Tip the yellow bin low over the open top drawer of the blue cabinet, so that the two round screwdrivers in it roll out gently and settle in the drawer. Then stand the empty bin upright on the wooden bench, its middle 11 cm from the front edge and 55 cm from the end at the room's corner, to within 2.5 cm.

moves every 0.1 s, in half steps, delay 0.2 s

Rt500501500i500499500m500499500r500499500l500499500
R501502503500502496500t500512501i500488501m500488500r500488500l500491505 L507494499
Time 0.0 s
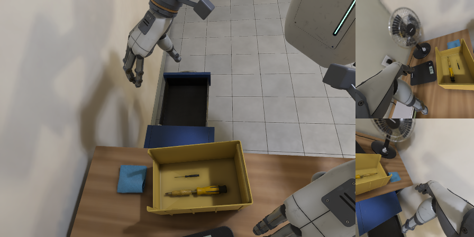C561 R473602338500600500416500446096t515488623i521606624m504606625r487607622l472604602e490582414 L532593257499600500584501555096t515512623i521394624m504394625r487393622l472396602e607585265

R504506505497504489500t500511501i500487501l500492504 L517486498
R509512512493506478500t500514501i500487501m500488500r500489500 L530476496
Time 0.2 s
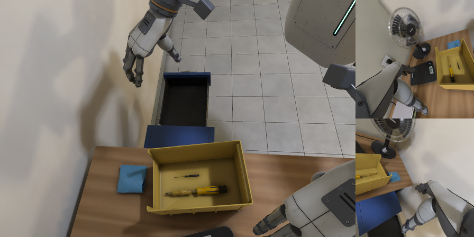C561 R474602339501600500416501446096t515491624i521602625m504603625r487603622l472602603e490582414 L532593257499600500584501554096t515512623i521394624m504394625r487393622l472396602e607585265

R514518517493510467500t500513500i500488500m500488500r500488500l501490504 L540470494
R519520519490514456500t500513500i500489500m500488500r500488500l500487502 L546464495
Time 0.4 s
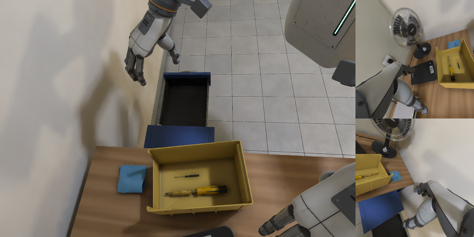C561 R475604340512599497415509449075t515502624i521591626m504593625r488594622l472594608e490583416 L536589257499600500584501554096t515512623i521394624m504394625r487393622l472396602e609584265

R525518520487518448500t500512500i500490500m500488500r500488500l500487501 L548464494
R530512521485522440500t500511500i500489500m500488500r500488500l500490500 L546464495
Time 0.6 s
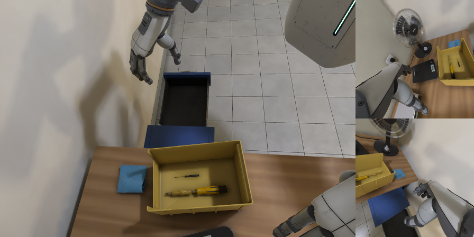C561 R478605341525597493414519452062t515509624i521584626m504586625r488587622l473588610e490585418 L540586256499600500584501555096t515512623i521394624m504394625r487393622l472396602e613582265

R534506516482524436500t500510500i500490500m500488500r500489500l500492499 L544466494
R534502509481526433500t500507500i500494500m500495500r500495500l500496500 L535472494
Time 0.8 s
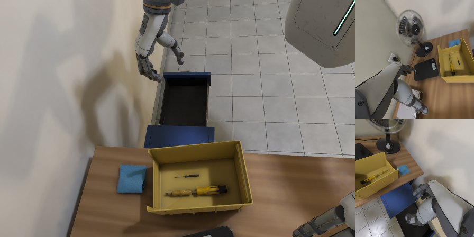C561 R482606343545588485416535458049t515515625i521579626m504579625r488580622l473579609e491587421 L545582256499600500584501554096t515512623i521394624m504394625r487393622l472396602e616580265

R532498504481528433500t500502500i500497500m500496500r500496500l500497500 L522482496e515486501
R530494498484528432500t500499500i500498500m500499500l500499500 L510492499e511490501
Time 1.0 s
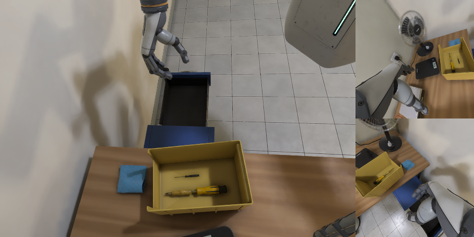C561 R486606344563573473423552463037t515520624i521573626m504573625r488574622l473575609e492590424 L550579255499600500584501554096t515512623i521394624m504394625r487393622l472396602e618579266

R527492492486528433500t500505499i500495499m500496499
R523492483486530433500t500501500i500499500m500499500
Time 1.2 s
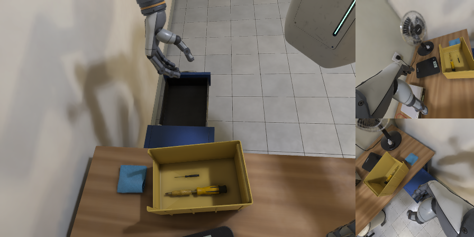C561 R490605344576553462435568467036t515521625i521572626m504572625r488573622l473575609e494593427 L551578255499600500584501554096t515512623i521394624m504394625r487393622l472396602e619578266

R519494478489532433500t500501500 L500500500
R513496475491534432500i500502500
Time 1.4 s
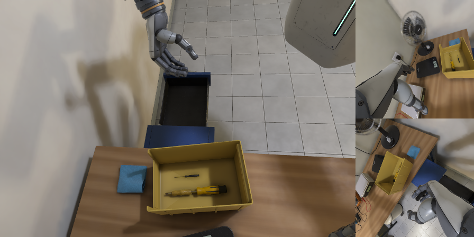C561 R493603341581525448455584470032t515523624i521570625m504571625r488572622l473574609e495597428 L551578255499600500584501554096t515512623i521394624m504394625r487393622l472396602e620578266

R511498472493534433500 L500500500
R509500466498532433500
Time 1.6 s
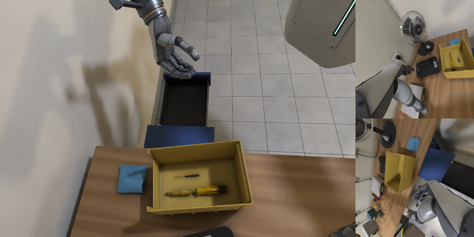C561 R494602338579508439469591472033t515522624i521571626m504571625r488572622l473574609e497600429 L551578255499600500584501554096t515512623i521394624m504394625r487393622l472396602e619578266

R506504464499530434500
R503508461501532435500
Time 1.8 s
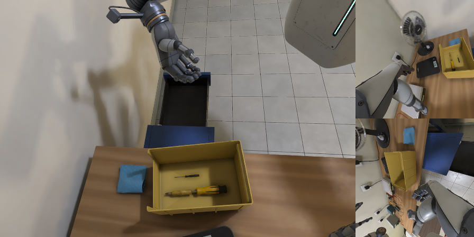C561 R495601333567484428495596473034t515522624i521571625m504571625r488572622l473574609e499604430 L551578255499600500584501554096t515512623i521394624m504394625r487393622l472396602e619578266

R501510460502532433500
R502512458505528432500
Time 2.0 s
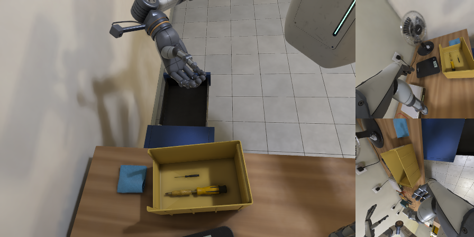C561 R495601330556472422510596473034t515522624i521571625m504571625r488572622l473574609e501608430 L551578255499600500584501554096t515512623i521394624m504394625r487393622l472396602e619578266

R503514456505528432500
R504514454507528433500
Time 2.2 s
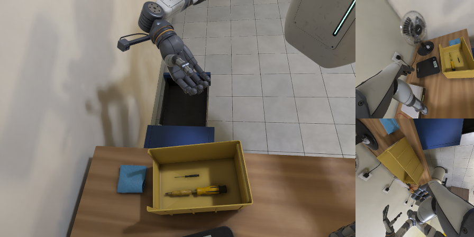C561 R494602324533459415537589471034t515522624i521571625m504571625r488572622l473574609e503611429 L551578255499600500584501554096t515512623i521394624m504394625r487393622l472396602e619578266

R505512453507526431500
R505510453506524430500
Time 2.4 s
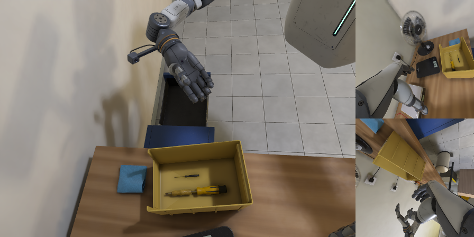C561 R494603320518455412551581469034t515522624i521571625m504571625r488572622l473574609e505615428 L551578255499600500584501554096t515512623i521394624m504394625r487393622l472396602e619578266

R507506454506524430500
R506504451506524430500
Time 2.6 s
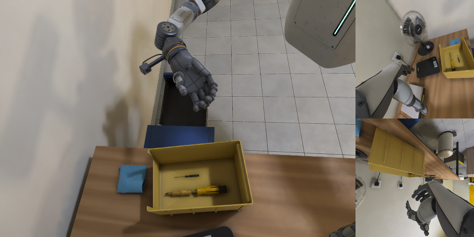C561 R494604314498455411567566465034t515522624i521571625m504571625r488572622l473574609e507618426 L551578255499600500584501554096t515512623i521394624m504394625r487393622l472396602e619578266

R506500451505524432500
R503496452506524430500
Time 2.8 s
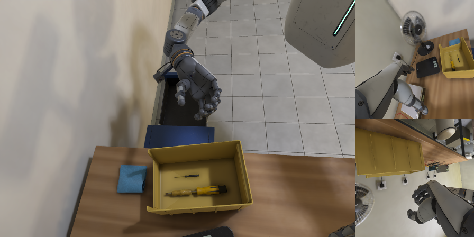C561 R494605309478460411578547460034t515522624i521571625m504571625r488572622l473574609e507619424 L551578255499600500584501554096t515512623i521394624m504394625r487393622l472396602e619578266

R501490453506524430500
R498488453506526430500
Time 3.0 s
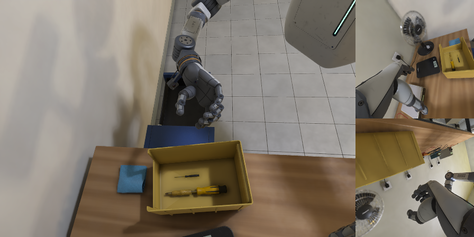C561 R493605304461470413584527453034t515522624i521571625m504571625r488572622l473574609e506619422 L551578255499600500584501554096t515512623i521394624m504394625r487393622l472396602e619578266

R493490458505526432500e439412465
R486494463506528435500e451414456
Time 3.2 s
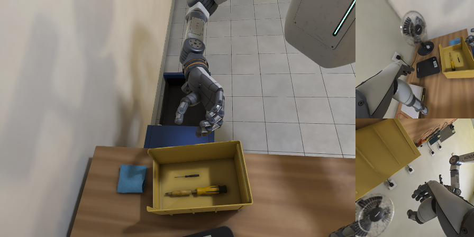C561 R493604299446484417583505445034t515522624i521571625m504571625r488572622l473574609e500612418 L551578255499600500584501554096t515512623i521394624m504394625r487393622l472396602e619578266

R480500465511530433500e463420446
R480506469515532433500
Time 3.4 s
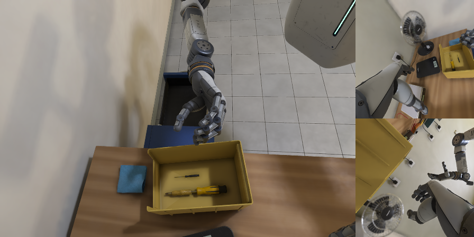C561 R491604295436500423576486436034t515522624i521571625m504571625r488572622l473574609e495603413 L551578255499600500584501554096t515512623i521394624m504394625r487393622l472396602e620578266

R482514474522534434500
R489520483527532437500
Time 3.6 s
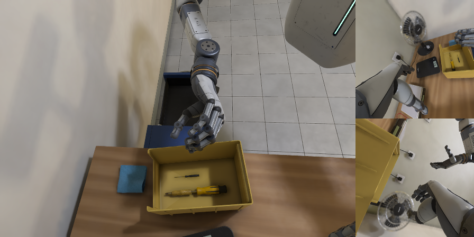C561 R488605292429521433562473426034t515522624i521571625m504571625r488572622l473574609e492595407 L551578255499600500584501554096t515512623i521394624m504394625r487393622l472396602e620578266

R499526490529532438500
R508528498533530443500
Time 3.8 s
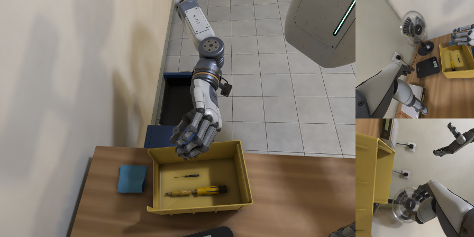C561 R487609290430549448540468414034t515522624i521571625m504571625r488572622l473574609e491588401 L551578255499600500584501554096t515512623i521394624m504394625r487393622l472396602e620578266

R520528506536524446500
R529522513535520451500
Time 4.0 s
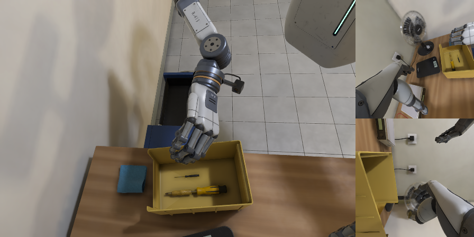C561 R488613290435565460527471408034t515522624i521571625m504571625r488572622l473574609e491582396 L551578255499600500584501554096t515512623i521394624m504394625r487393622l472396602e620578266

R536518517534514457500
R536512517531510467500
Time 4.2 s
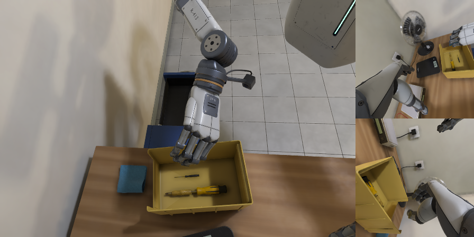C561 R492616293449583478513482403034t515522624i521571625m504571625r488572622l473574609e491577392 L551578255499600500584501554096t515512623i521394624m504394625r487393622l472396602e620578266

R533506518526506473500
R528504515519504481500
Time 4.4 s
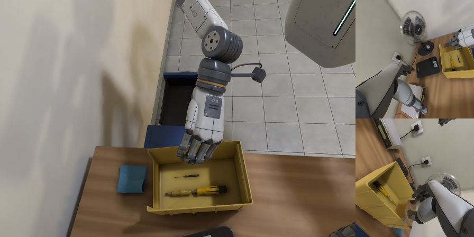C561 R495617295456589487509490401034t515522624i521571625m504571625r488572622l473574609e492574389 L551578255499600500584501554096t515512623i521394624m504394625r487393622l472396602e620578266

R519502510514502487500
R511500506508500493500
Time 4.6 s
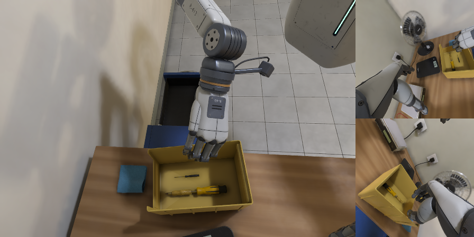C561 R499618297463593494507497400034t515522624i521571625m504571625r488572622l473574609e493573388 L551578255499600500584501554096t515512623i521394624m504394625r487393622l472396602e620578266

hold
R502500501
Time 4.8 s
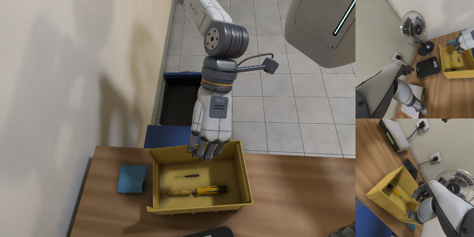C561 R500618298466594498507500400034t515522624i521571625m504571625r488572622l473574609e493572387 L551578255499600500584501554096t515512623i521394624m504394625r487393622l472396602e620578266

hold
hold
R495512502
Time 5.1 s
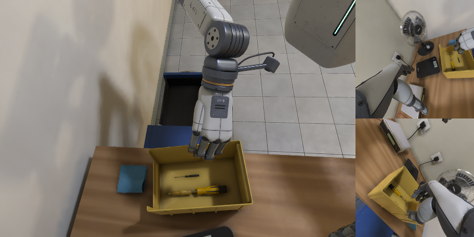C561 R500618298466594498507500400034t515522624i521571625m504571625r488572622l473574609e493572387 L551578255499600500584501554096t515512623i521394624m504394625r487393622l472396602e620578266

R488526505e497510505
R485542508e497516510
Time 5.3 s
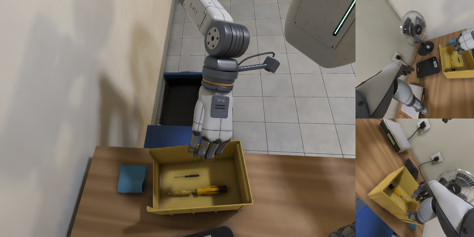C561 R500619298466594498507500400034t515522624i521571625m504571625r488572622l473574609e493573387 L551578255499600500584501554096t515512623i521394624m504394625r487393622l472396602e620578266

R483550507e497522510
R484556505
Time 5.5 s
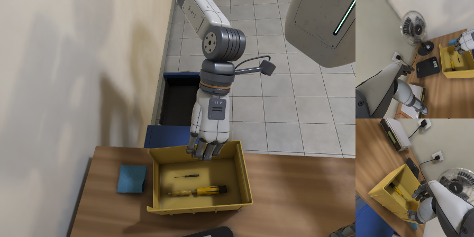C561 R498623299466594498507500400034t515522624i521571625m504571625r488572622l473574609e493574388 L551578255499600500584501554096t515512623i521394624m504394625r487393622l472396602e620577266

R486556501t500506500i500495500m500495500r500495500l500494500
R487556500t500510500i500490500l500490500
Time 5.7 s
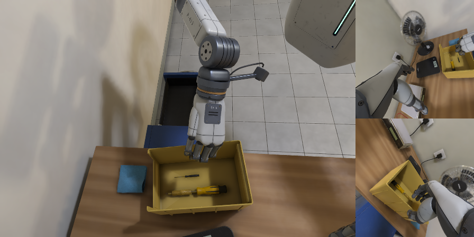C561 R497629300466594498507500400034t515522624i521571625m504571625r488572622l473574609e492577389 L551578255499600500584501554096t515512623i521394624m504394625r487393622l472396602e620578266

R488556498t500505500i500496500m500495500r500494500l500495500
R489554499t500504500i500495500m500495500r500494500l500495500
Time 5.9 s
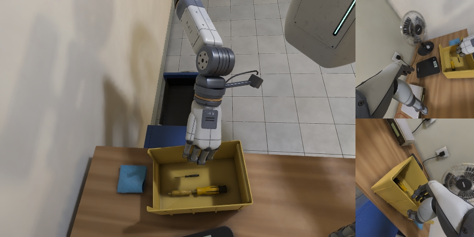C561 R495635300466594498507500400025t515527624i521567625m504568625r488568622l472569609e492581389 L551578255499600500584501554096t515512623i521394624m504394625r487393622l472396602e620578266

R489548499i500499500m500499500r500495500
R491534500t501514496i500492498m500497499
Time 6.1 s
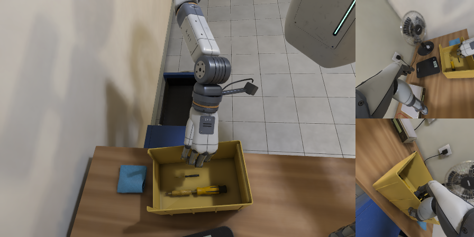C561 R494641299466594498507500400020t515529624i521564625m504565625r488565622l472567609e493584389 L551578255499600500584501554096t515512623i521394624m504394625r487393622l472396602e620578266

R496520500t500505498i500497499
R498510499t501515495i500492498m500494498
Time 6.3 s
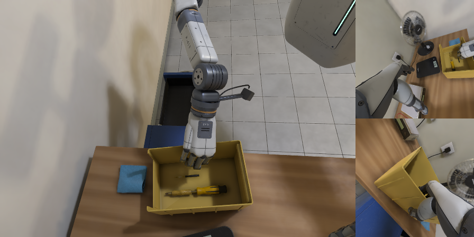C561 R493646299466594498507500400015t515533624i521562625m504564625r488562622l472564609e493587389 L551578255499600500584501554096t515512623i521394624m504394625r487393622l472396602e620578266

Rt503521491i499489496m500492497r500495500l500495500
Rt503521491
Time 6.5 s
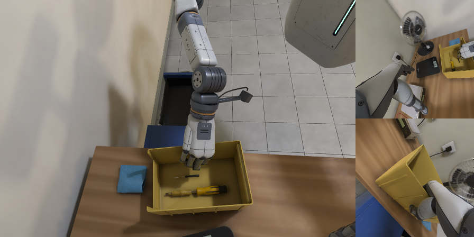C561 R493647299466594498507500400008t515537622i521558624m504562624r488562622l472564609e493587389 L551578255499600500584501554096t515512623i521394624m504394625r487393622l472396602e620578266

Rt503518491i499489495m500495498
Rt503521489i500486494
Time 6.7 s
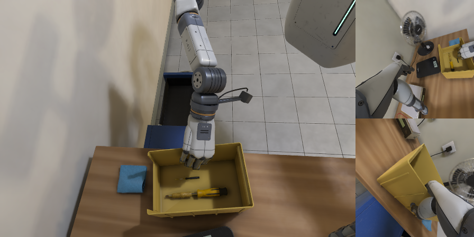C561 R493647299466594498507500400000t516543620i520556623m504557623r488559622l472560609e494587389 L551578255499600500584501554096t515512623i521394624m504394625r487393622l472396602e620578266

Rt503522488i500484493m501494498r500498500l500498500
Rt503523488m501493498r500497500
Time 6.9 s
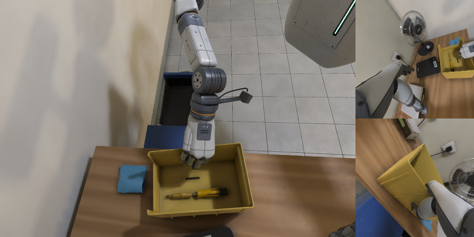C561 R493647299466594498507500400000t515544620i521556623m504557623r488558622l472559609e494587389 L551578255499600500584501554096t515512623i521394624m504394625r487393622l472396602e620578266

Ri498483493l500498500
Rt503524488m500493498r501494497l500498500
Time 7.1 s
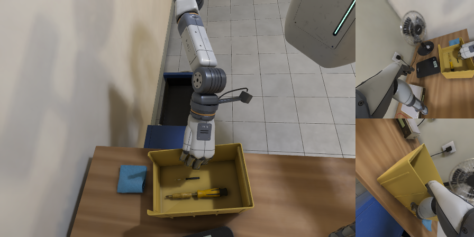C561 R493647299466594497507500400000t516544620i522556624m505556623r487557622l472557609e494587389 L551578255499600500584501554096t515512623i521394624m504394625r487393622l472396602e620578266

Ri497482492m500492497r501493497
R499498502
R501482503499500497500t504526487i500482492r500495498l501498500
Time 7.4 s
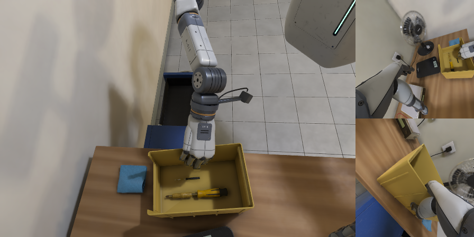C561 R493647299466594497507500400000t515543621i519556624m505556624r488556622l472556609e494587389 L551578255499600500584501554096t515512623i521394624m504394625r487393622l472396602e620578266

R499462506498496495500
R496440520501488494500e487456525
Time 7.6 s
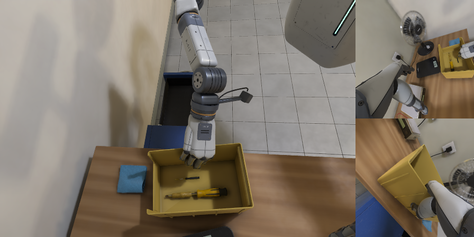C561 R493646300467594498508500400000t515543621i516555624m504555624r487555622l472556609e493587390 L551578255499600500584501554096t515512623i521394624m504394625r487393622l472396602e620578266

R491424538507480495500t505526486i503481492l500498499
R480434558514476499500
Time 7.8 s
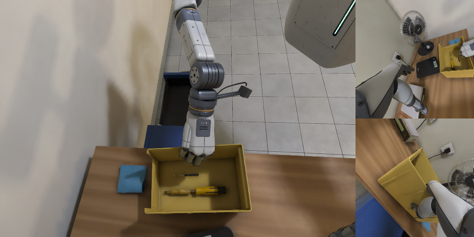C561 R492639303470595498513502401000t515543622i517555624m504555624r487555622l472556610e492583392 L551578255499600500584501554096t515512623i521394624m504394625r487393622l472396602e620578266

R476450569518474501500
R468464576521474502500t503527485i497484492
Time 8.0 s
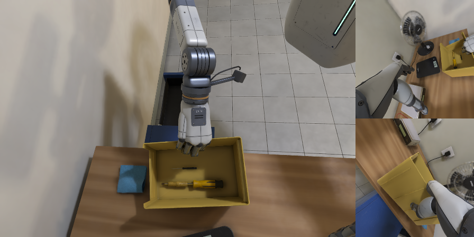C561 R491634308471596500520507402000t516543622i523554625m505555624r487555622l473557610e490577397 L551578255499600500584501554096t515512623i521394624m504394625r487393622l472396602e620578266

R470466572521472502500
R473466572522472505500
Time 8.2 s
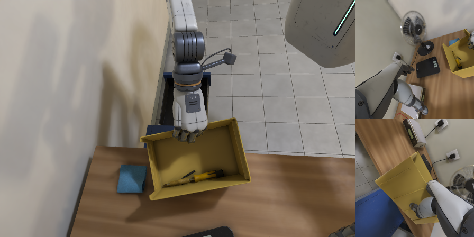C561 R487630319469595508532518407000t517543622i524554625m505555624r487555622l473557609e490574401 L551578255499600500584501554096t515512623i521394624m504394625r487393622l472396602e620578266

R473466572521474507500
R474468570521474507500
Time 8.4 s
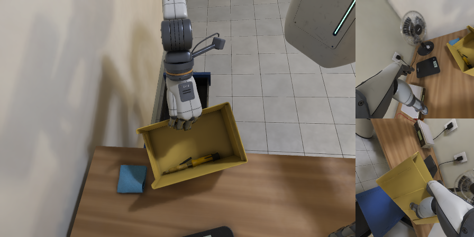C561 R484627327466593513542528413000t516543622i524554625m505555624r487555622l473557609e489572405 L551578255499600500584501554096t515512623i521394624m504394625r487393622l472396602e620578266

R475470568523474508500
R476472569522474510500e503474529
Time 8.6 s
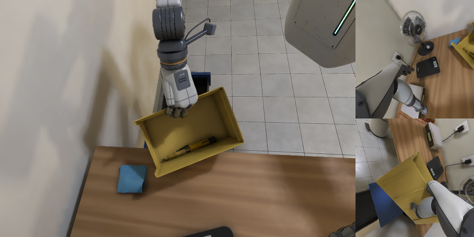C561 R481625333463591517547534419000t516543622i524555625m505555624r487555622l473557609e489570408 L551578255499600500584501554096t515512623i521394624m504394625r487393622l472396602e620577266

R477474567521472511500t502527485i496483491
R479478564521472511500
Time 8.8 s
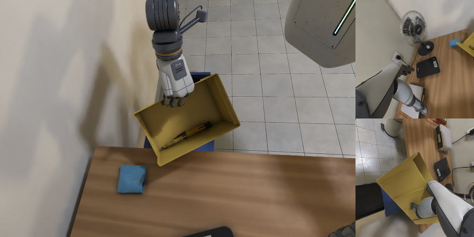C561 R479622340458588521553543427000t517543622i524555625m505555624r487555622l473556609e489568411 L551578255499600500584501554096t515512623i521394624m504394625r487393622l472396602e620578266

R478486561518472512500
R478500554517472511500
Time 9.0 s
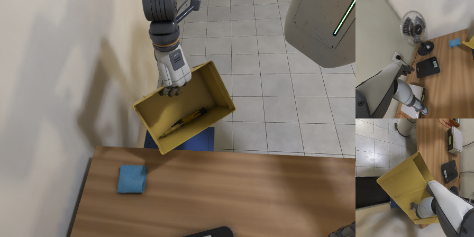C561 R476620348451584524559552438000t516543622i523555625m505555624r487555622l473556609e490566414 L551578255499600500584501554096t515512623i521394624m504394625r487393622l472396602e620578266

R478510549516472513500
R481518544516470513500t502526486i497481491m500492496
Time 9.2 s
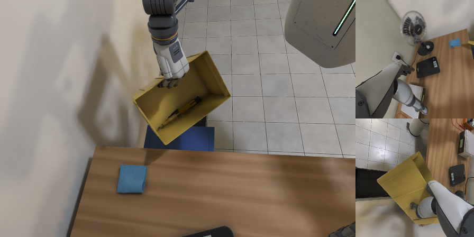C561 R473620354445580523562558448000t516544621i523555625m505555624r487555622l473556609e490566417 L551578255499600500584501554096t515512623i521394624m504394625r487393622l472396602e620578266

R480522541515470515500
R481524540512470516500
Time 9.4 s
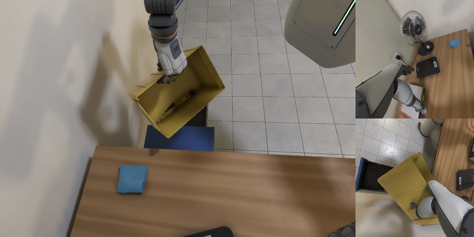C561 R470622359438575522564565459000t516544621i522556625m505555624r487555622l473556609e490567420 L551578255499600500584501554096t515512623i521394624m504394625r487393622l472396602e620578266

R482526542512470516500e506502531
R484526542512472516500t502524487i500479490r501497499
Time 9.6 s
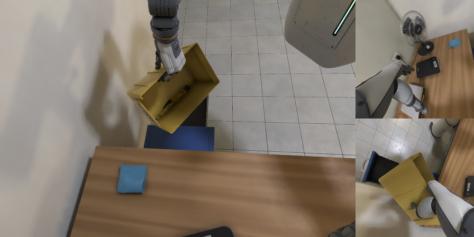C561 R468625363431570518564571470000t516544621i519556625m504555624r487554621l473555609e491568423 L551578255499600500584501554096t515512623i521394624m504394625r487393622l472396602e620578266

R485526544511470517500
R488526543509470516500
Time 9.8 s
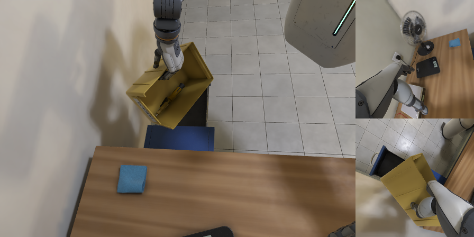C561 R465628368425565513562576481000t516544621i520556625m504555624r487554621l473554609e492568427 L551578255499600500584501554096t515512623i521394624m504394625r487393622l472396602e620578266

R487526545508470518500
R487528545507470520500
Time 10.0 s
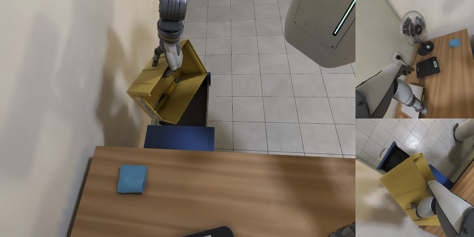C561 R463632373419558504558581493000t516544621i523556625m504555624r488554622l473555609e493570431 L551578255499600500584501554096t515512623i521394624m504394625r487393622l472396602e620578266

R489534546506470519500
R493548546506472519500
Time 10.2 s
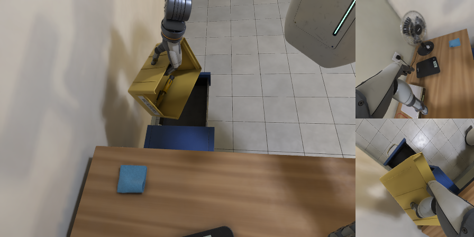C561 R462635377415553498553585500000t516544621i523556625m504555624r488554622l473555609e495572437 L551578255499600500584501554096t515512623i521394624m504394625r487393622l472396602e620578266

R497562544506474519500i497478489m500491495
R503572536503480515500
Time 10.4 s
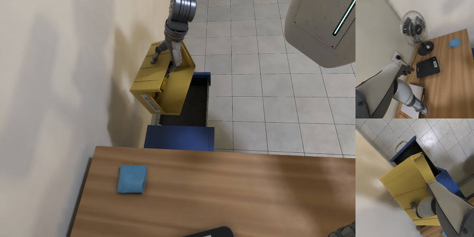C561 R461640382412547489547588507000t516544621i523556625m504555624r488554622l473554609e498575443 L551578255499600500584501554096t515512623i521394624m504394625r487393622l472396602e620578266

R506572526501486510500
R506550514502492505500
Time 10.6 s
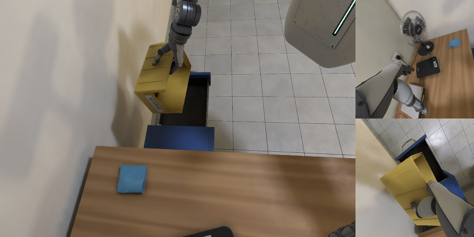C561 R461648386411542483540591512000t516545621i521557625m503555624r488554622l473554609e500578446 L551578255499600500584501554096t515512623i521394624m504394625r487393622l472396602e620578266

R503526506500496504500
R503508504
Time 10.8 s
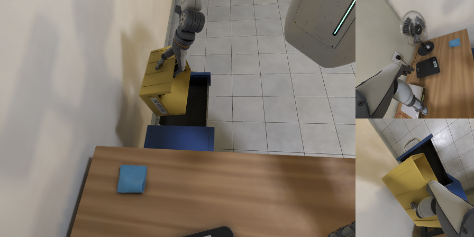C561 R462655387411540480538591514000t516545621i520557625m503555624r488553621l472554608e500580447 L551578255499600500584501554096t515512623i521394624m504394625r487393622l472396602e620578266

hold
hold
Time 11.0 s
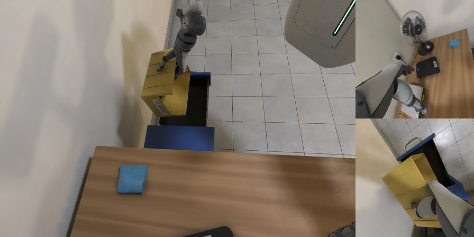C561 R462656388410539479537592513000t516545621i520557625m503555624r488553621l472554608e500581447 L551578255499600500584501554096t515512623i521394624m504394625r487393622l472396602e620578266

Rt501523488i500476488r500499500
hold
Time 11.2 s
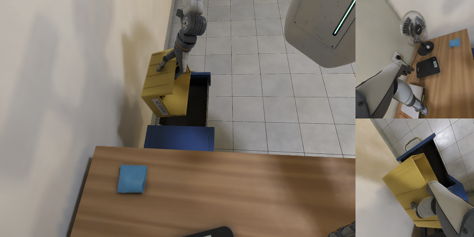C561 R462656388410539479537592513000t516545621i520557625m503555624r488553621l472554608e500581447 L551578255499600500584501554096t515512623i521394624m504394625r487393622l472396602e620578266

hold
R501494498
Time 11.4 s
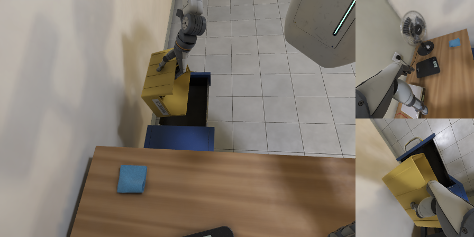C561 R462656388410539479537592513000t515545621i519557625m503555624r488554622l472554608e500581447 L551578255499600500584501554096t515512623i521394624m504394625r487393622l472396602e620578266

hold
hold
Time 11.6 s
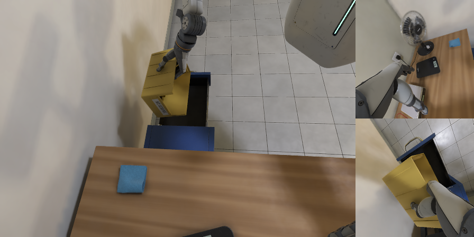C561 R462656388410539479537592513000t515545621i519557625m503555624r488554622l472554608e500581447 L551578255499600500584501554096t515512623i521394624m504394625r487393622l472396602e620578266

hold
R508510498505500503500
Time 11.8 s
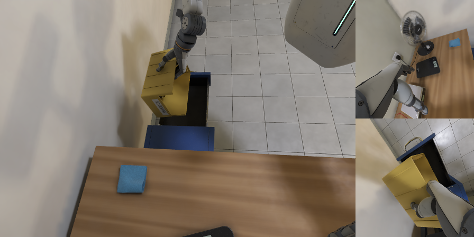C561 R462656388410539479537592513000t515545621i519557625m503555624r488554622l472554608e500581447 L551578255499600500584501554096t515512623i521394624m504394625r487393622l472396602e620578266

R515528497509500505500
R524550497509500509500e481524460
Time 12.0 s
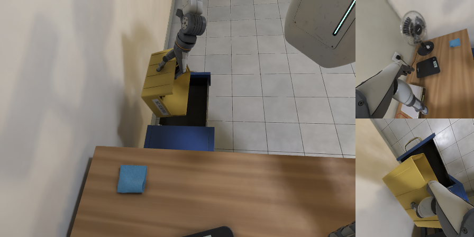C561 R462657387410539480536592515000t515545621i519557625m503555624r488553622l472554608e500581446 L551578255499600500584501554096t515512623i521394624m504394625r487393622l472396602e620578266

R527562496508500515500
R527568496506498523500t500522488m502491495
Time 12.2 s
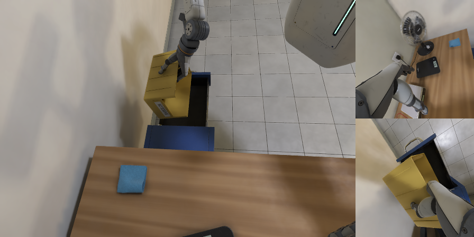C561 R464662387409536481533593518000t515545621i519557625m503555624r488553622l472554608e498584441 L551578255499600500584501554096t515512623i521394624m504394625r487393622l472396602e620578266

R526568498501498528500
R525552500499498531500i501475487
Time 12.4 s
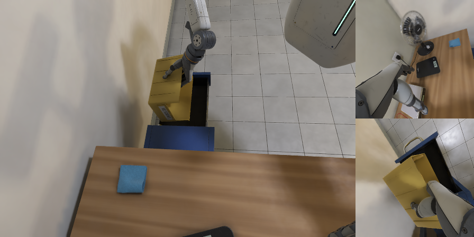C561 R467670387406529481525595520000t515545621i519558625m503555624r488553622l472554608e496590436 L551578255499600500584501554096t515512623i521394624m504394625r487393622l472396602e620578266

R523532499499498531500
R524522497497498530500i501476488m500492496r500496498
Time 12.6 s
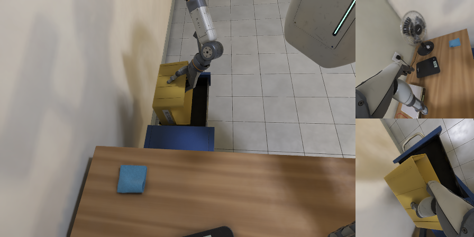C561 R469676387404518480514597520000t515545621i519558625m505555624r488553622l472554608e497598431 L551578255499600500584501554096t515512623i521394624m504394625r487393622l472396602e620578266

R523518499497498530500e524560481
R521514500500498530500e527558483
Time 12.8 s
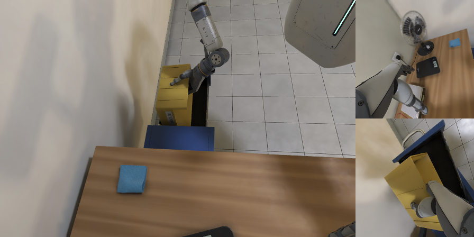C561 R472679386402507479503598519000t515545621i519558625m505555624r488552621l472554608e498604427 L551578255499600500584501554096t515512623i521394624m504394625r487393622l472396602e620578266

R523514499500498530500i500475487e526552473
R520508497500496530500m500492496r500499500e524544472
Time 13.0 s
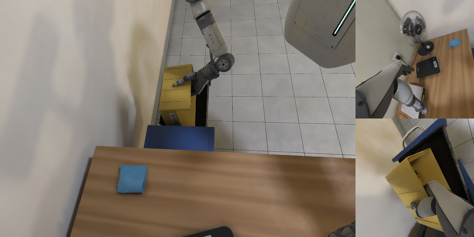C561 R475680386402496479492598519000t516544622i519558625m505555624r488551620l472554608e501610426 L551578255499600500584501554096t515512623i521394624m504394625r487393622l472396602e620578266

R519504499499498527500e528542486
R518500501500498525500e531538494
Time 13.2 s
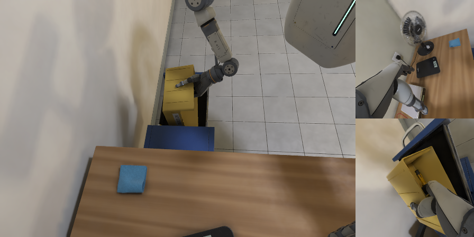C561 R477681386404483477479596518000t516544622i522557625m504554623r487551621l472554608e504615423 L551578255499600500584501554096t515512623i521394624m504394625r487393622l472396602e620578266

R518498501501498523500t498524487i498476488r501500500e527534492
R517496498501498523500e529532493
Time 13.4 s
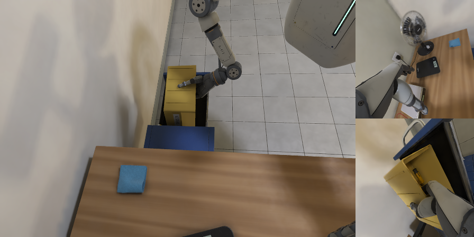C561 R479681386406477477473595518000t516543622i522557625m504554623r487551621l472554608e507619422 L551578255499600500584501554096t515512623i521394624m504394625r487393622l472396602e620578266

R517494498501498523500e531532494
R521496500501498523500t499524487m501493496r500497498e533530490
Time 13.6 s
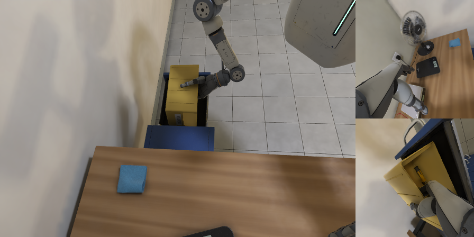C561 R481681385408469476465592517000t516543622i520557625m504554623r488551621l472554608e510623421 L551578255499600500584501554096t515512623i521394624m504394625r487393622l472396602e620578266

R522496498501500523500e533530488
R521496500503500524500e535530489
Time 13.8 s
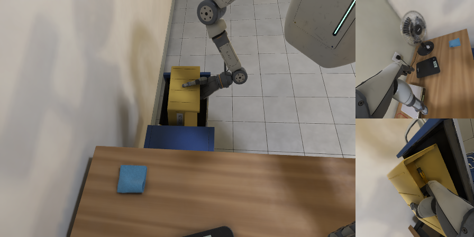C561 R484681385411462475457589517000t516543622i519557625m504554623r488551621l472554608e514626420 L551578255499600500584501554096t515512623i521394624m504394625r487393622l472396602e620578266

R521496500503500524500e533528488
R517496498501500519500e528522490
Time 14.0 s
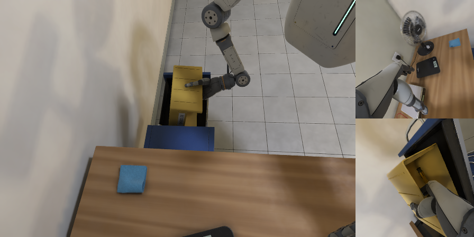C561 R486681385415455475450585518000t516543622i519557625m505555623r488549620l472554608e517629419 L551578255499600500584501554096t515512623i521394624m504394625r487393622l472396602e620578266

R510496499500500513500t498524487m500493497r500500501e519514494
R504496500
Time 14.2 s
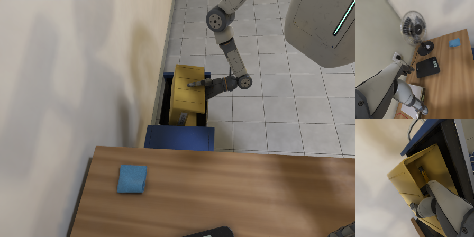C561 R488680385418449474444581518000t516543622i519557625m505555623r488549620l472554608e521632418 L551578255499600500584501554096t515512623i521394624m504394625r487393622l472396602e620578266

Rm500494497r500499500
Rr500501500
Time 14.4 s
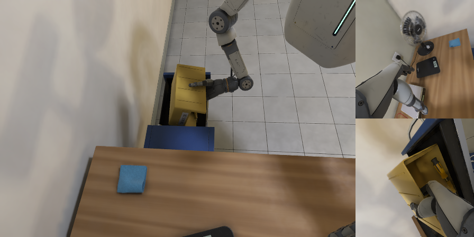C561 R489680385419447475442580518000t516543622i519557625m505554623r488550620l472554608e522633418 L551578255499600500584501554096t515512623i521394624m504394625r487393622l472396602e620578266

hold
hold
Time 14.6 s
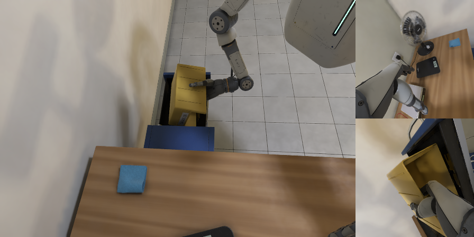C561 R489680385419447475442580518000t515543622i519557625m504554623r488549620l472554608e522632418 L551578255499600500584501554096t515512623i521394624m504394625r487393622l472396602e620578266

R500496500i500476488r500498499
R500498500
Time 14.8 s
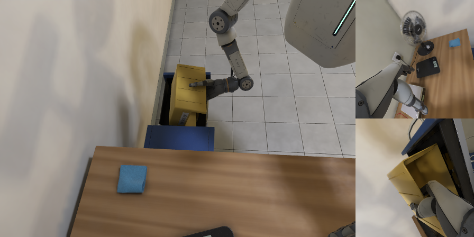C561 R489680385419447475442580518000t515543622i519557625m504555623r488550620l472554608e522632418 L551578255499600500584501554096t515512623i521394624m504394625r487393622l472396602e620578266

hold
Rr500500501
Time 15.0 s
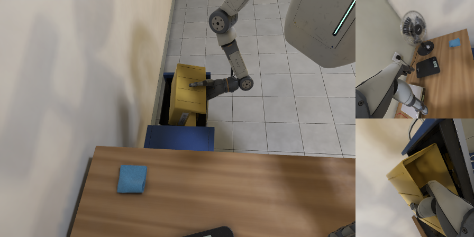C561 R489680385419447475442580518000t516543622i520557625m504555623r488550620l472554608e522633418 L551578255499600500584501554096t515512623i521394624m504394625r487393622l472396602e620578266

R500496500
hold
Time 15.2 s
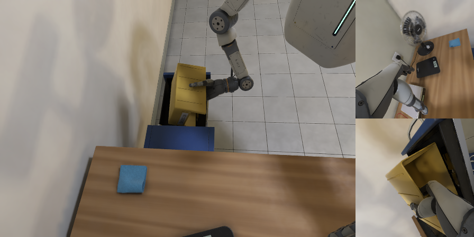C561 R489680385419447475442580518000t516543622i521557625m505555623r487550621l472554608e522633418 L551578255499600500584501554096t515512623i521394624m504394625r487393622l472396602e620578266

Rr500502501
R500496500503500504500
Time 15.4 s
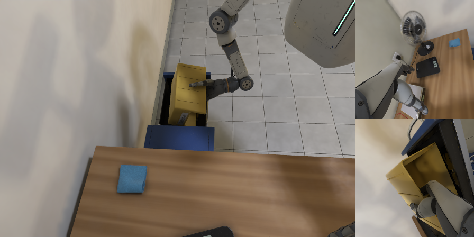C561 R489680385419447475442580518000t516543622i521557625m505555623r488550621l472554608e522633418 L551578255499600500584501554096t515512623i521394624m504394625r487393622l472396602e620578266

hold
R497492501499500502500
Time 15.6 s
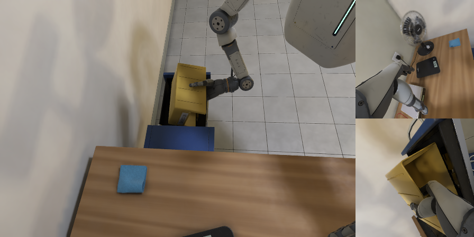C561 R489680385419447474442580518000t516543622i521557625m505555623r488551622l472554608e522633418 L551578255499600500584501554096t515512623i521394624m504394625r487393622l472396602e620578266

R490478501498500495500r500499499e484484525
R481460501500500487500e469470545
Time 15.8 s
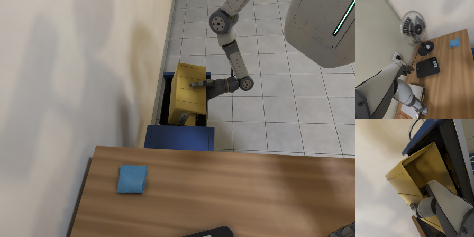C561 R489680385419447474442580518000t515543622i521557625m505555623r488552622l472554608e522632418 L551578255499600500584501554096t515512623i521394624m504394625r487393622l472396602e620578266

R472446501501500478500
R466442500499502472500
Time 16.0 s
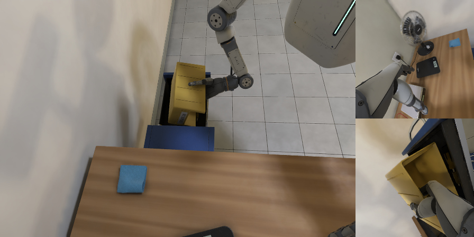C561 R486676385415455475450585518000t516543622i521557625m505555623r488551621l472554608e519629423 L551578255499600500584501554096t515512623i521394624m504394625r487393622l472396602e620578266

R466448500499502468500
R468456501498502465500
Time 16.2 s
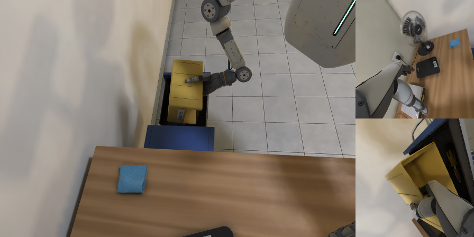C561 R483671385410463476458589519000t515543622i521557625m505555623r487551621l472554608e513623429 L551578255499600500584501554096t515512623i521394624m504394625r487393622l472396602e620578266

R470462500500502466500
R472464501501502469500
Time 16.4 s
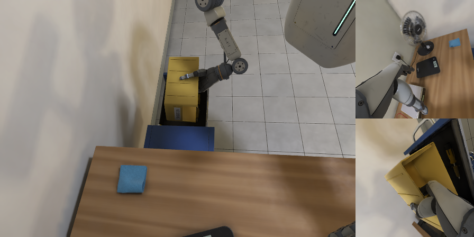C561 R480667386406476477472594518000t515543622i521557625m505555623r487551621l472554608e509616434 L551578255499600500584501554096t515512623i521394624m504394625r487393622l472396602e620578266

R472466501500502466500
R472466501501504464500m500494498r501498499
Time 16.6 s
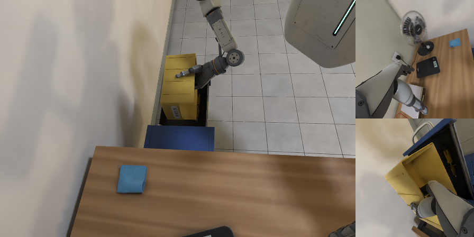C561 R476664386403492478488597519000t515543622i521557625m505555623r487552621l472554608e506610438 L551578255499600500584501554096t515512623i521394624m504394625r487393622l472396602e620578266

R472466501503504465500
R473466499502506467500
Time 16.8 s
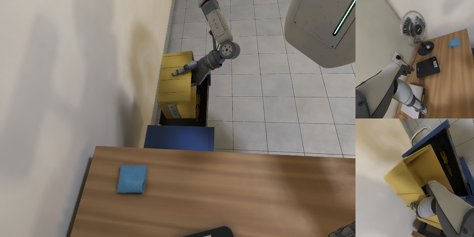C561 R473661386402506480502598520000t515544622i521557625m504555624r488552621l472554608e505604442 L551578255499600500584501554096t515512623i521394624m504394625r487393622l472396602e620578266

R480464496498512470500
R487464491497518471500
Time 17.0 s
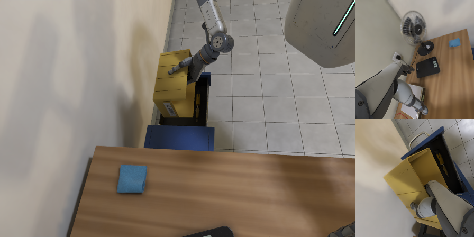C561 R470659387403516481512597520000t515544621i521557625m504555624r488552621l472554608e503599444 L551578255499600500584501554096t515512623i521394624m504394625r487393622l472396602e620578266

R495462488498524474500r500497499
R499462488498530478500t498522489
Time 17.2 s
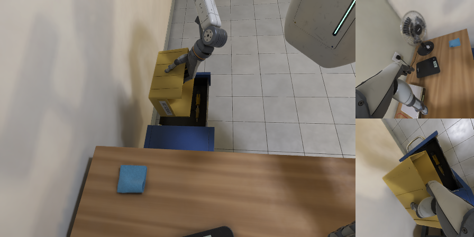C561 R469656386405527488525595518000t515544621i521557625m504555624r488552621l472554608e502596444 L551578255499600500584501554096t515512623i521394624m504394625r487393622l472396602e620578266

R499462488496532482500
R500460487495532484500e479484471
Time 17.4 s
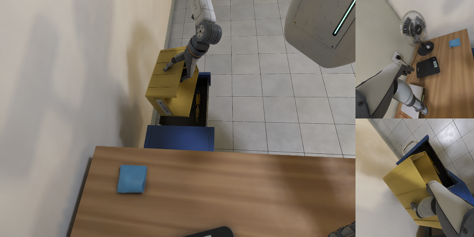C561 R469652385407535498535593514000t515544621i521557625m504555624r488552622l472554608e500595441 L551578255499600500584501554096t515512623i521394624m504394625r487393622l472396602e620578266

R502460488494532486500e479478471
R503460490494534486500
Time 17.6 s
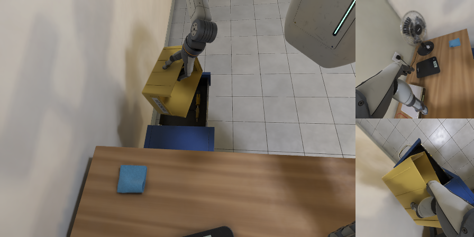C561 R469649384409541508542590507000t515544622i521557625m504555624r488553622l472554608e498593438 L551578255499600500584501554096t515512623i521394624m504394625r487393622l472396602e620578266

R505460491491534486500
R509458484490532485500
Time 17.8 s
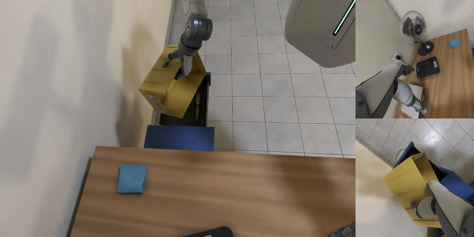C561 R469645383413546519547588500000t515544622i521557625m504555624r488553622l472554608e496591435 L551578255499600500584501554096t515512623i521394624m504394625r487393622l472396602e620577266

R518454471486530483500
R527448453484526480500
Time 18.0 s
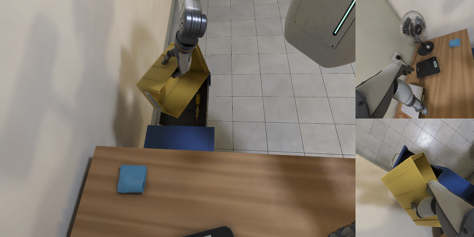C561 R470641382419552527551585490000t515544622i521557625m504555624r487553622l472554608e495591433 L551578255499600500584501554096t515512623i521394624m504394625r487393622l472396602e620577266

R539446439480522478500
R548442428478520477500
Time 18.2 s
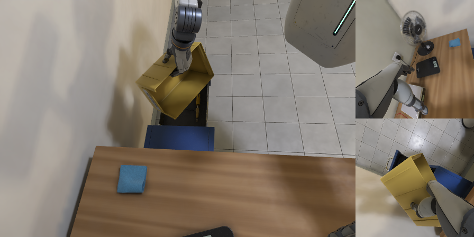C561 R473636378426559532556581480000t515544622i521557625m504555624r487553622l472554609e494590429 L551578255499600500584501554096t515512623i521394624m504394625r487393622l472396602e620577266

R551442423476520478500e485484451
R551444425475520480500t498522488m500493496r501495498l501500500e488480455
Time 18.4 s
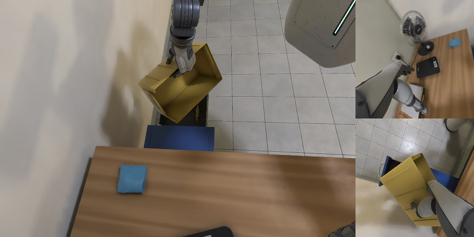C561 R478630370434567532560574469000t515544622i521556625m504555624r487553622l472554609e492589423 L551578255499600500584501554096t515512623i521394624m504394625r487393622l472396602e620577266

R553446426475518480500e491486457
R555454427475518480500e495494459
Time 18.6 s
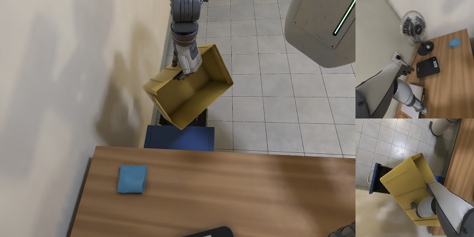C561 R484625362441575530562566457000t515544622i521556625m504555624r487553622l472554609e491587418 L551578255499600500584501554096t515512623i521394624m504394625r487393622l472396602e620578266

R559470428474522481500e499502461
R560486430473524483500e501512469
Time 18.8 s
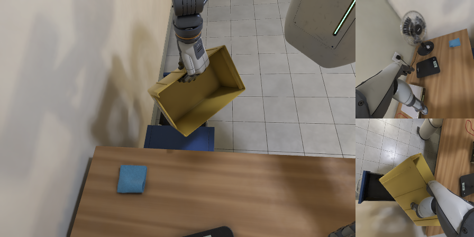C561 R490620354449581527563557447000t515543622i521556624m504555624r488553622l473555609e490586412 L551578255499600500584501554096t515512623i521394624m504394625r487393622l472396602e620578266

R564500432474524486500e504520468
R565510435475524487500e505526473
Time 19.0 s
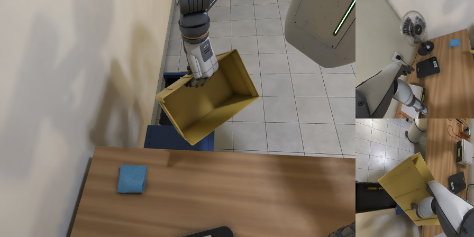C561 R497619346456587523561548437000t515543622i521555624m504555624r488553622l473555609e490587408 L551578255499600500584501554096t515512623i521394624m504394625r487393622l472396602e620578266

R568512432473526488500e508528473
R567512431472526489500e509528471
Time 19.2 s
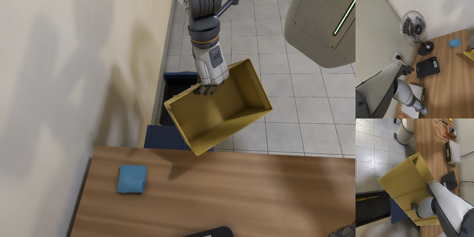C561 R504621338461590520556540427000t515543622i521555624m504555624r488554622l472555609e491589404 L551578255499600500584501554096t515512623i521394624m504394625r487393622l472396602e620578266

R568514432472526489500
R571516431471526491500
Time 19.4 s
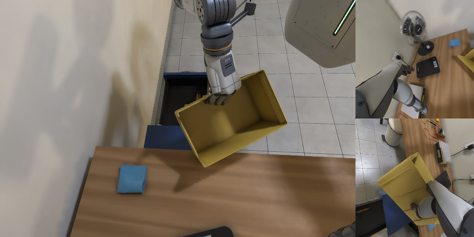C561 R511623331466593514550531419000t514542622i521554624m504555624r488554622l472556609e492592400 L551578255499600500584501554096t515512623i521394624m504394625r487393622l472396602e620578266

R572512430470526493500
R575514429469526495500
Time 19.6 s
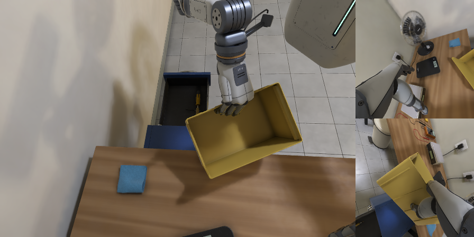C561 R519626323470595509542521412000t514542622i521554624m504554624r488554622l472556609e494596395 L551578255499600500584501554096t515512623i521394624m504394625r487393622l472396602e619578266

R575516424471526496500
R572516425471524498500
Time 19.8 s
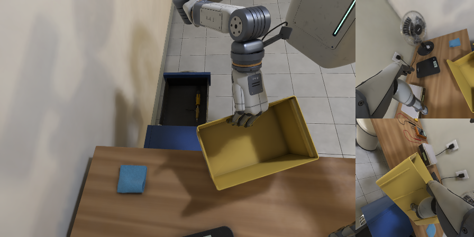C561 R529628313472596500530509405000t514542622i521554624m504554624r488554622l472556609e497599389 L551578255499600500584501554096t515512623i521394624m504394625r487393622l472396602e619578266

R567520430473524499500t500525487i498481489
R560528435480524499500
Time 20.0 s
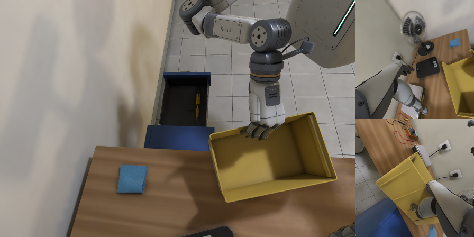C561 R535630306472596496524503403000t514542622i521553624m504554624r488554622l472557609e502603382 L551578255499600500584501554096t515512623i521394624m504394625r487393622l472396602e619578266

R543538446493520501500
R525544461502514501500e532506465
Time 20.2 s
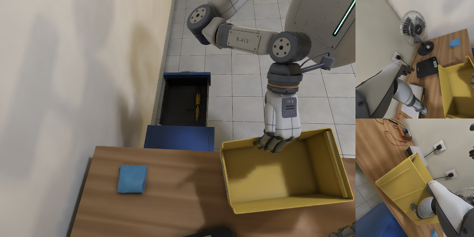C561 R542634299471596492515497401000t514542622i522553624m504554624r488554622l472557609e508606375 L551578255499600500584501554096t515512623i521394624m504394625r487393622l472396602e619578266

R512540477504508500500e511490479
R505534487502504501500e499484488
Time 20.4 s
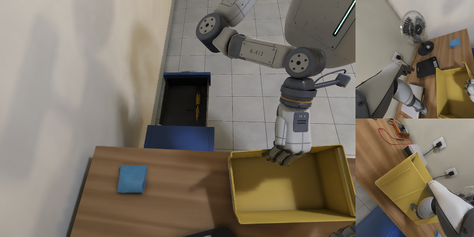C561 R545639295470595496509498400000t514542622i522553624m504554624r488554622l473556609e512607370 L551578255499600500584501554096t515512623i521394624m504394625r487393622l472396602e619578266

R501528494502504501500e497490496
R500522496e498494499
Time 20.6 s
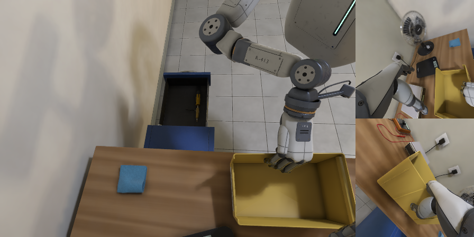C561 R545643293470595497508500400000t515542622i523554624m504554623r488553622l473554609e512605369 L551578255499600500584501554096t515512623i521394624m504394625r487393622l472396602e620578266

Re497498501
R500502500
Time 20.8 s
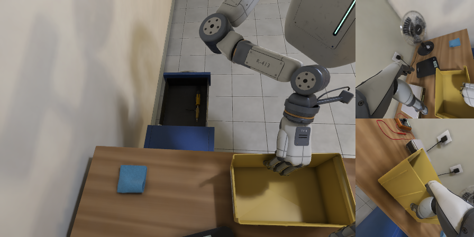C561 R545645293470595498507500400000t515542622i523554624m504554623r488552622l473554609e512604368 L551578255499600500584501554096t515512623i521394624m504394625r487393622l472396602e620577266

hold
hold
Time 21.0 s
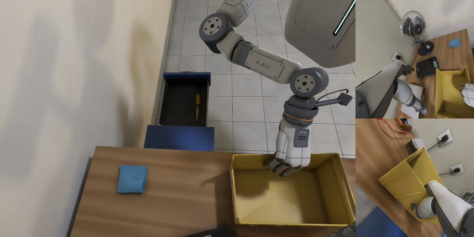C561 R545646292470595498507500400000t515542622i523554624m504554623r488552622l473554609e512605368 L551578255499600500584501554096t515512623i521394624m504394625r487393622l472396602e620578266

R500500500500500496500t500517493i498487494m501497499r500498499
Rt500504499i499497499m500499500r500499500
Rt500499500i500502500m500502500r500502500l500502500
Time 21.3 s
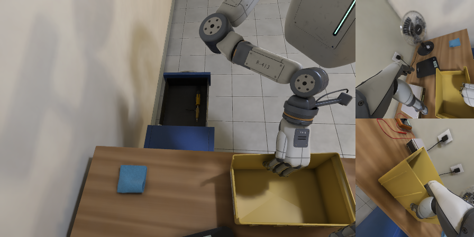C561 R545646293470595498507500400000t515542622i523554624m504554623r488552622l473554609e512605369 L551578255499600500584501554096t515512623i521394624m504394625r487393622l472396602e620578266

Rt499497500i500504500m499504500r500504500l500504500
Rt499493500i501507500m500507500r499511501l500509500
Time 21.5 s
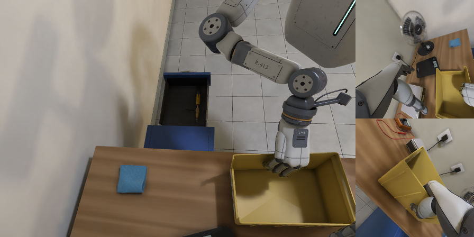C561 R545646292471596498507500400000t515540623i522555624m504554624r488553622l473554609e512605369 L551578255499600500584501554096t515512623i521394624m504394625r487393622l472396602e620578266

Rt499489501i500510501m500509501r500512500
Rt500490501i499507501m500508501l500509500
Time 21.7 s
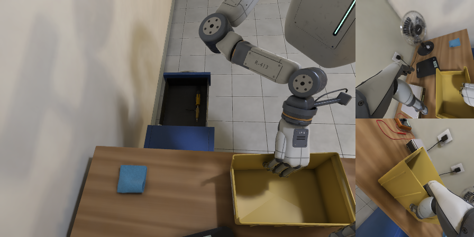C561 R545646292472596498507500400003t515538623i523557624m503557624r488555622l473557609e512605369 L551578255499600500584501554096t515512623i521394624m504394625r487393622l472396602e620578266

Rm500505501r500505499l499507500
hold
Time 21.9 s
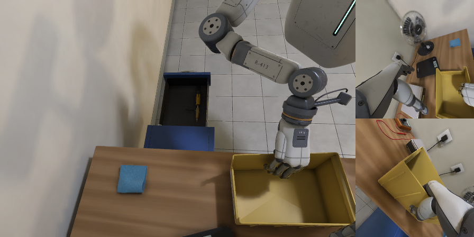C561 R545646292472596498507500400016t514532623i523564625m504562624r487564622l473563609e512605369 L551578255499600500584501554096t515512623i521394624m504394625r487393622l472396602e620578266

Rt500499501i499501501r500501500
R502494501t500494501i499506501m500506501r500505500l500506500
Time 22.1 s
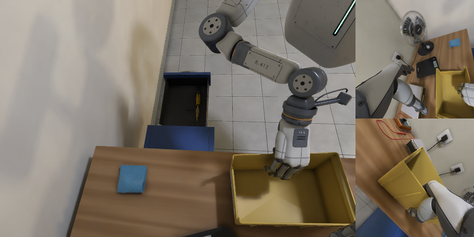C561 R545646292472596498507500400022t515528624i522565625m504566625r487566622l473568609e512605369 L551578255499600500584501554096t515512623i521394624m504394625r487393622l472396602e620578266

R504480502i499506500r500505500
R506460501e494468486
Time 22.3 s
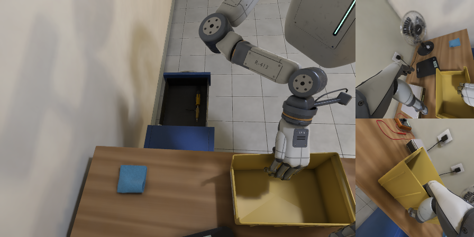C561 R545646293472596498507500400024t515527624i521566626m504566625r487567622l473569609e512605369 L551578255499600500584501554096t515512623i521394624m504394625r487393622l472396602e620578266

R512436499e488436475
R515418501t500494500i500506500m501506500r500507500l500506500e486408472
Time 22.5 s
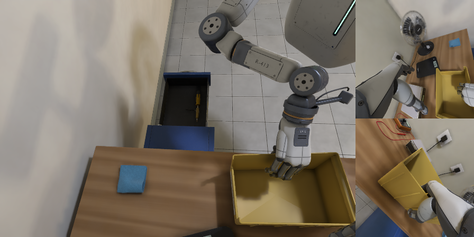C561 R546643293472596498507500400032t515523625i521570626m503571626r487571622l473573609e511602367 L551578255499600500584501554096t515512623i521394624m504394625r487393622l472396602e620578266

R518412505502498501500t500492500i500508500m501508500r500508500e488396475
R518412509t500494500i500506500m500506500r500506500l500505500e494390481
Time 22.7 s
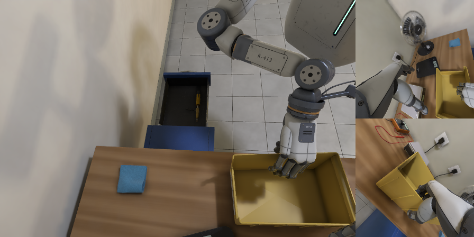C561 R547633293471596498506500400036t515521625i521573625m504572626r487573622l473575609e510592364 L551578255499600500584501554096t515512623i521394624m504394625r487393622l472396602e620578266

R516424525t500486500i500513500m500513500r500513500l500511500e492402498 Le498500499
R511442535e490420510
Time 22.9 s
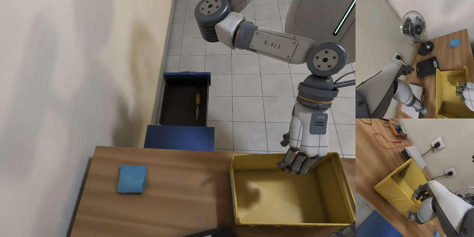C561 R549625293471596498507500400045t515517625i521577625m504577626r487578622l473579609e509580362 L551578255499600500584501554096t515512623i521394624m504394625r487393622l472396602e620578266

R504462530e491448513
R501480519e494466511
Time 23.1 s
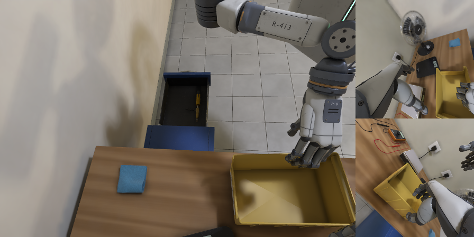C561 R550617296471596498507500400058t515511625i521584626m504584626r487584622l473586609e508571363 L551578255499600500584501554096t515512623i521394624m504394625r487393622l472396602e620578266

R501494510e497486505
hold
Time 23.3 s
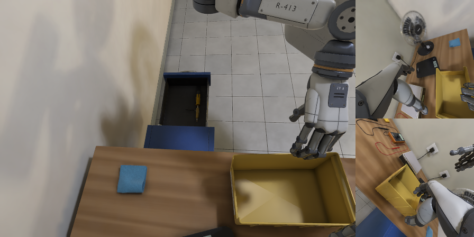C561 R551614299471596498507500400068t514505625i521588626m504588626r487589622l473589609e507567365 L551578255499600500584501554096t515512623i521394624m504394625r487393622l472396602e620577266

hold
hold
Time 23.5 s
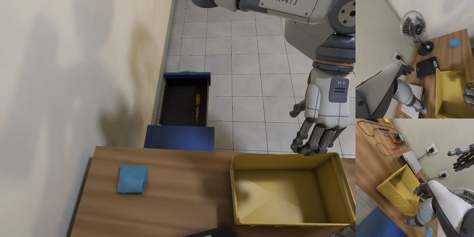C561 R551613300471596498507500400069t515504625i521589625m504589626r487589622l473589609e507567365 L551578255499600500584501554096t515512623i521394624m504394625r487393622l472396602e620577266

hold
hold
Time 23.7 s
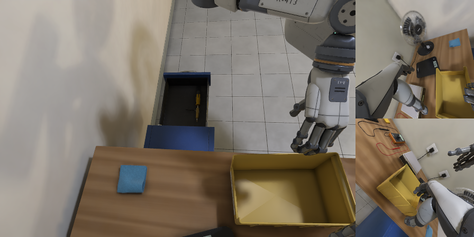C561 R551613300471596498507500400069t515504625i521589625m504589626r487589622l473589609e507567365 L551578255499600500584501554096t515512623i521394624m504394625r487393622l472396602e620577266

hold
hold
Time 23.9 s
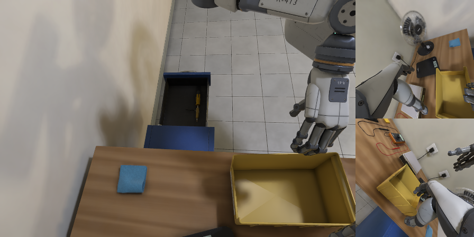C561 R551613300471596498507500400069t515504625i521589625m504589626r487589622l473589609e507567365 L551578255499600500584501554096t515512623i521394624m504394625r487393622l472396602e620577266

hold
hold
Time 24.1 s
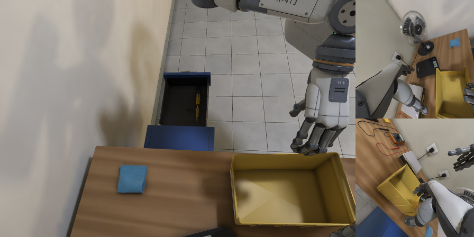C561 R551613300471596498507500400069t515504625i521589625m504589626r487589622l473589609e507567365 L551578255499600500584501554096t515512623i521394624m504394625r487393622l472396602e620577266

hold
hold
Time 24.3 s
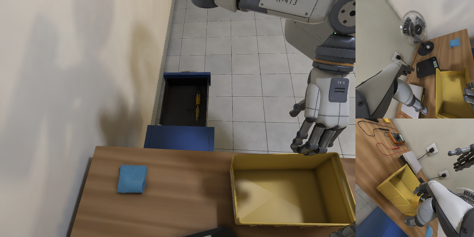C561 R551613300471596498507500400069t515504625i521589625m504589626r487589622l473589609e507567365 L551578255499600500584501554096t515512623i521394624m504394625r487393622l472396602e620577266

done
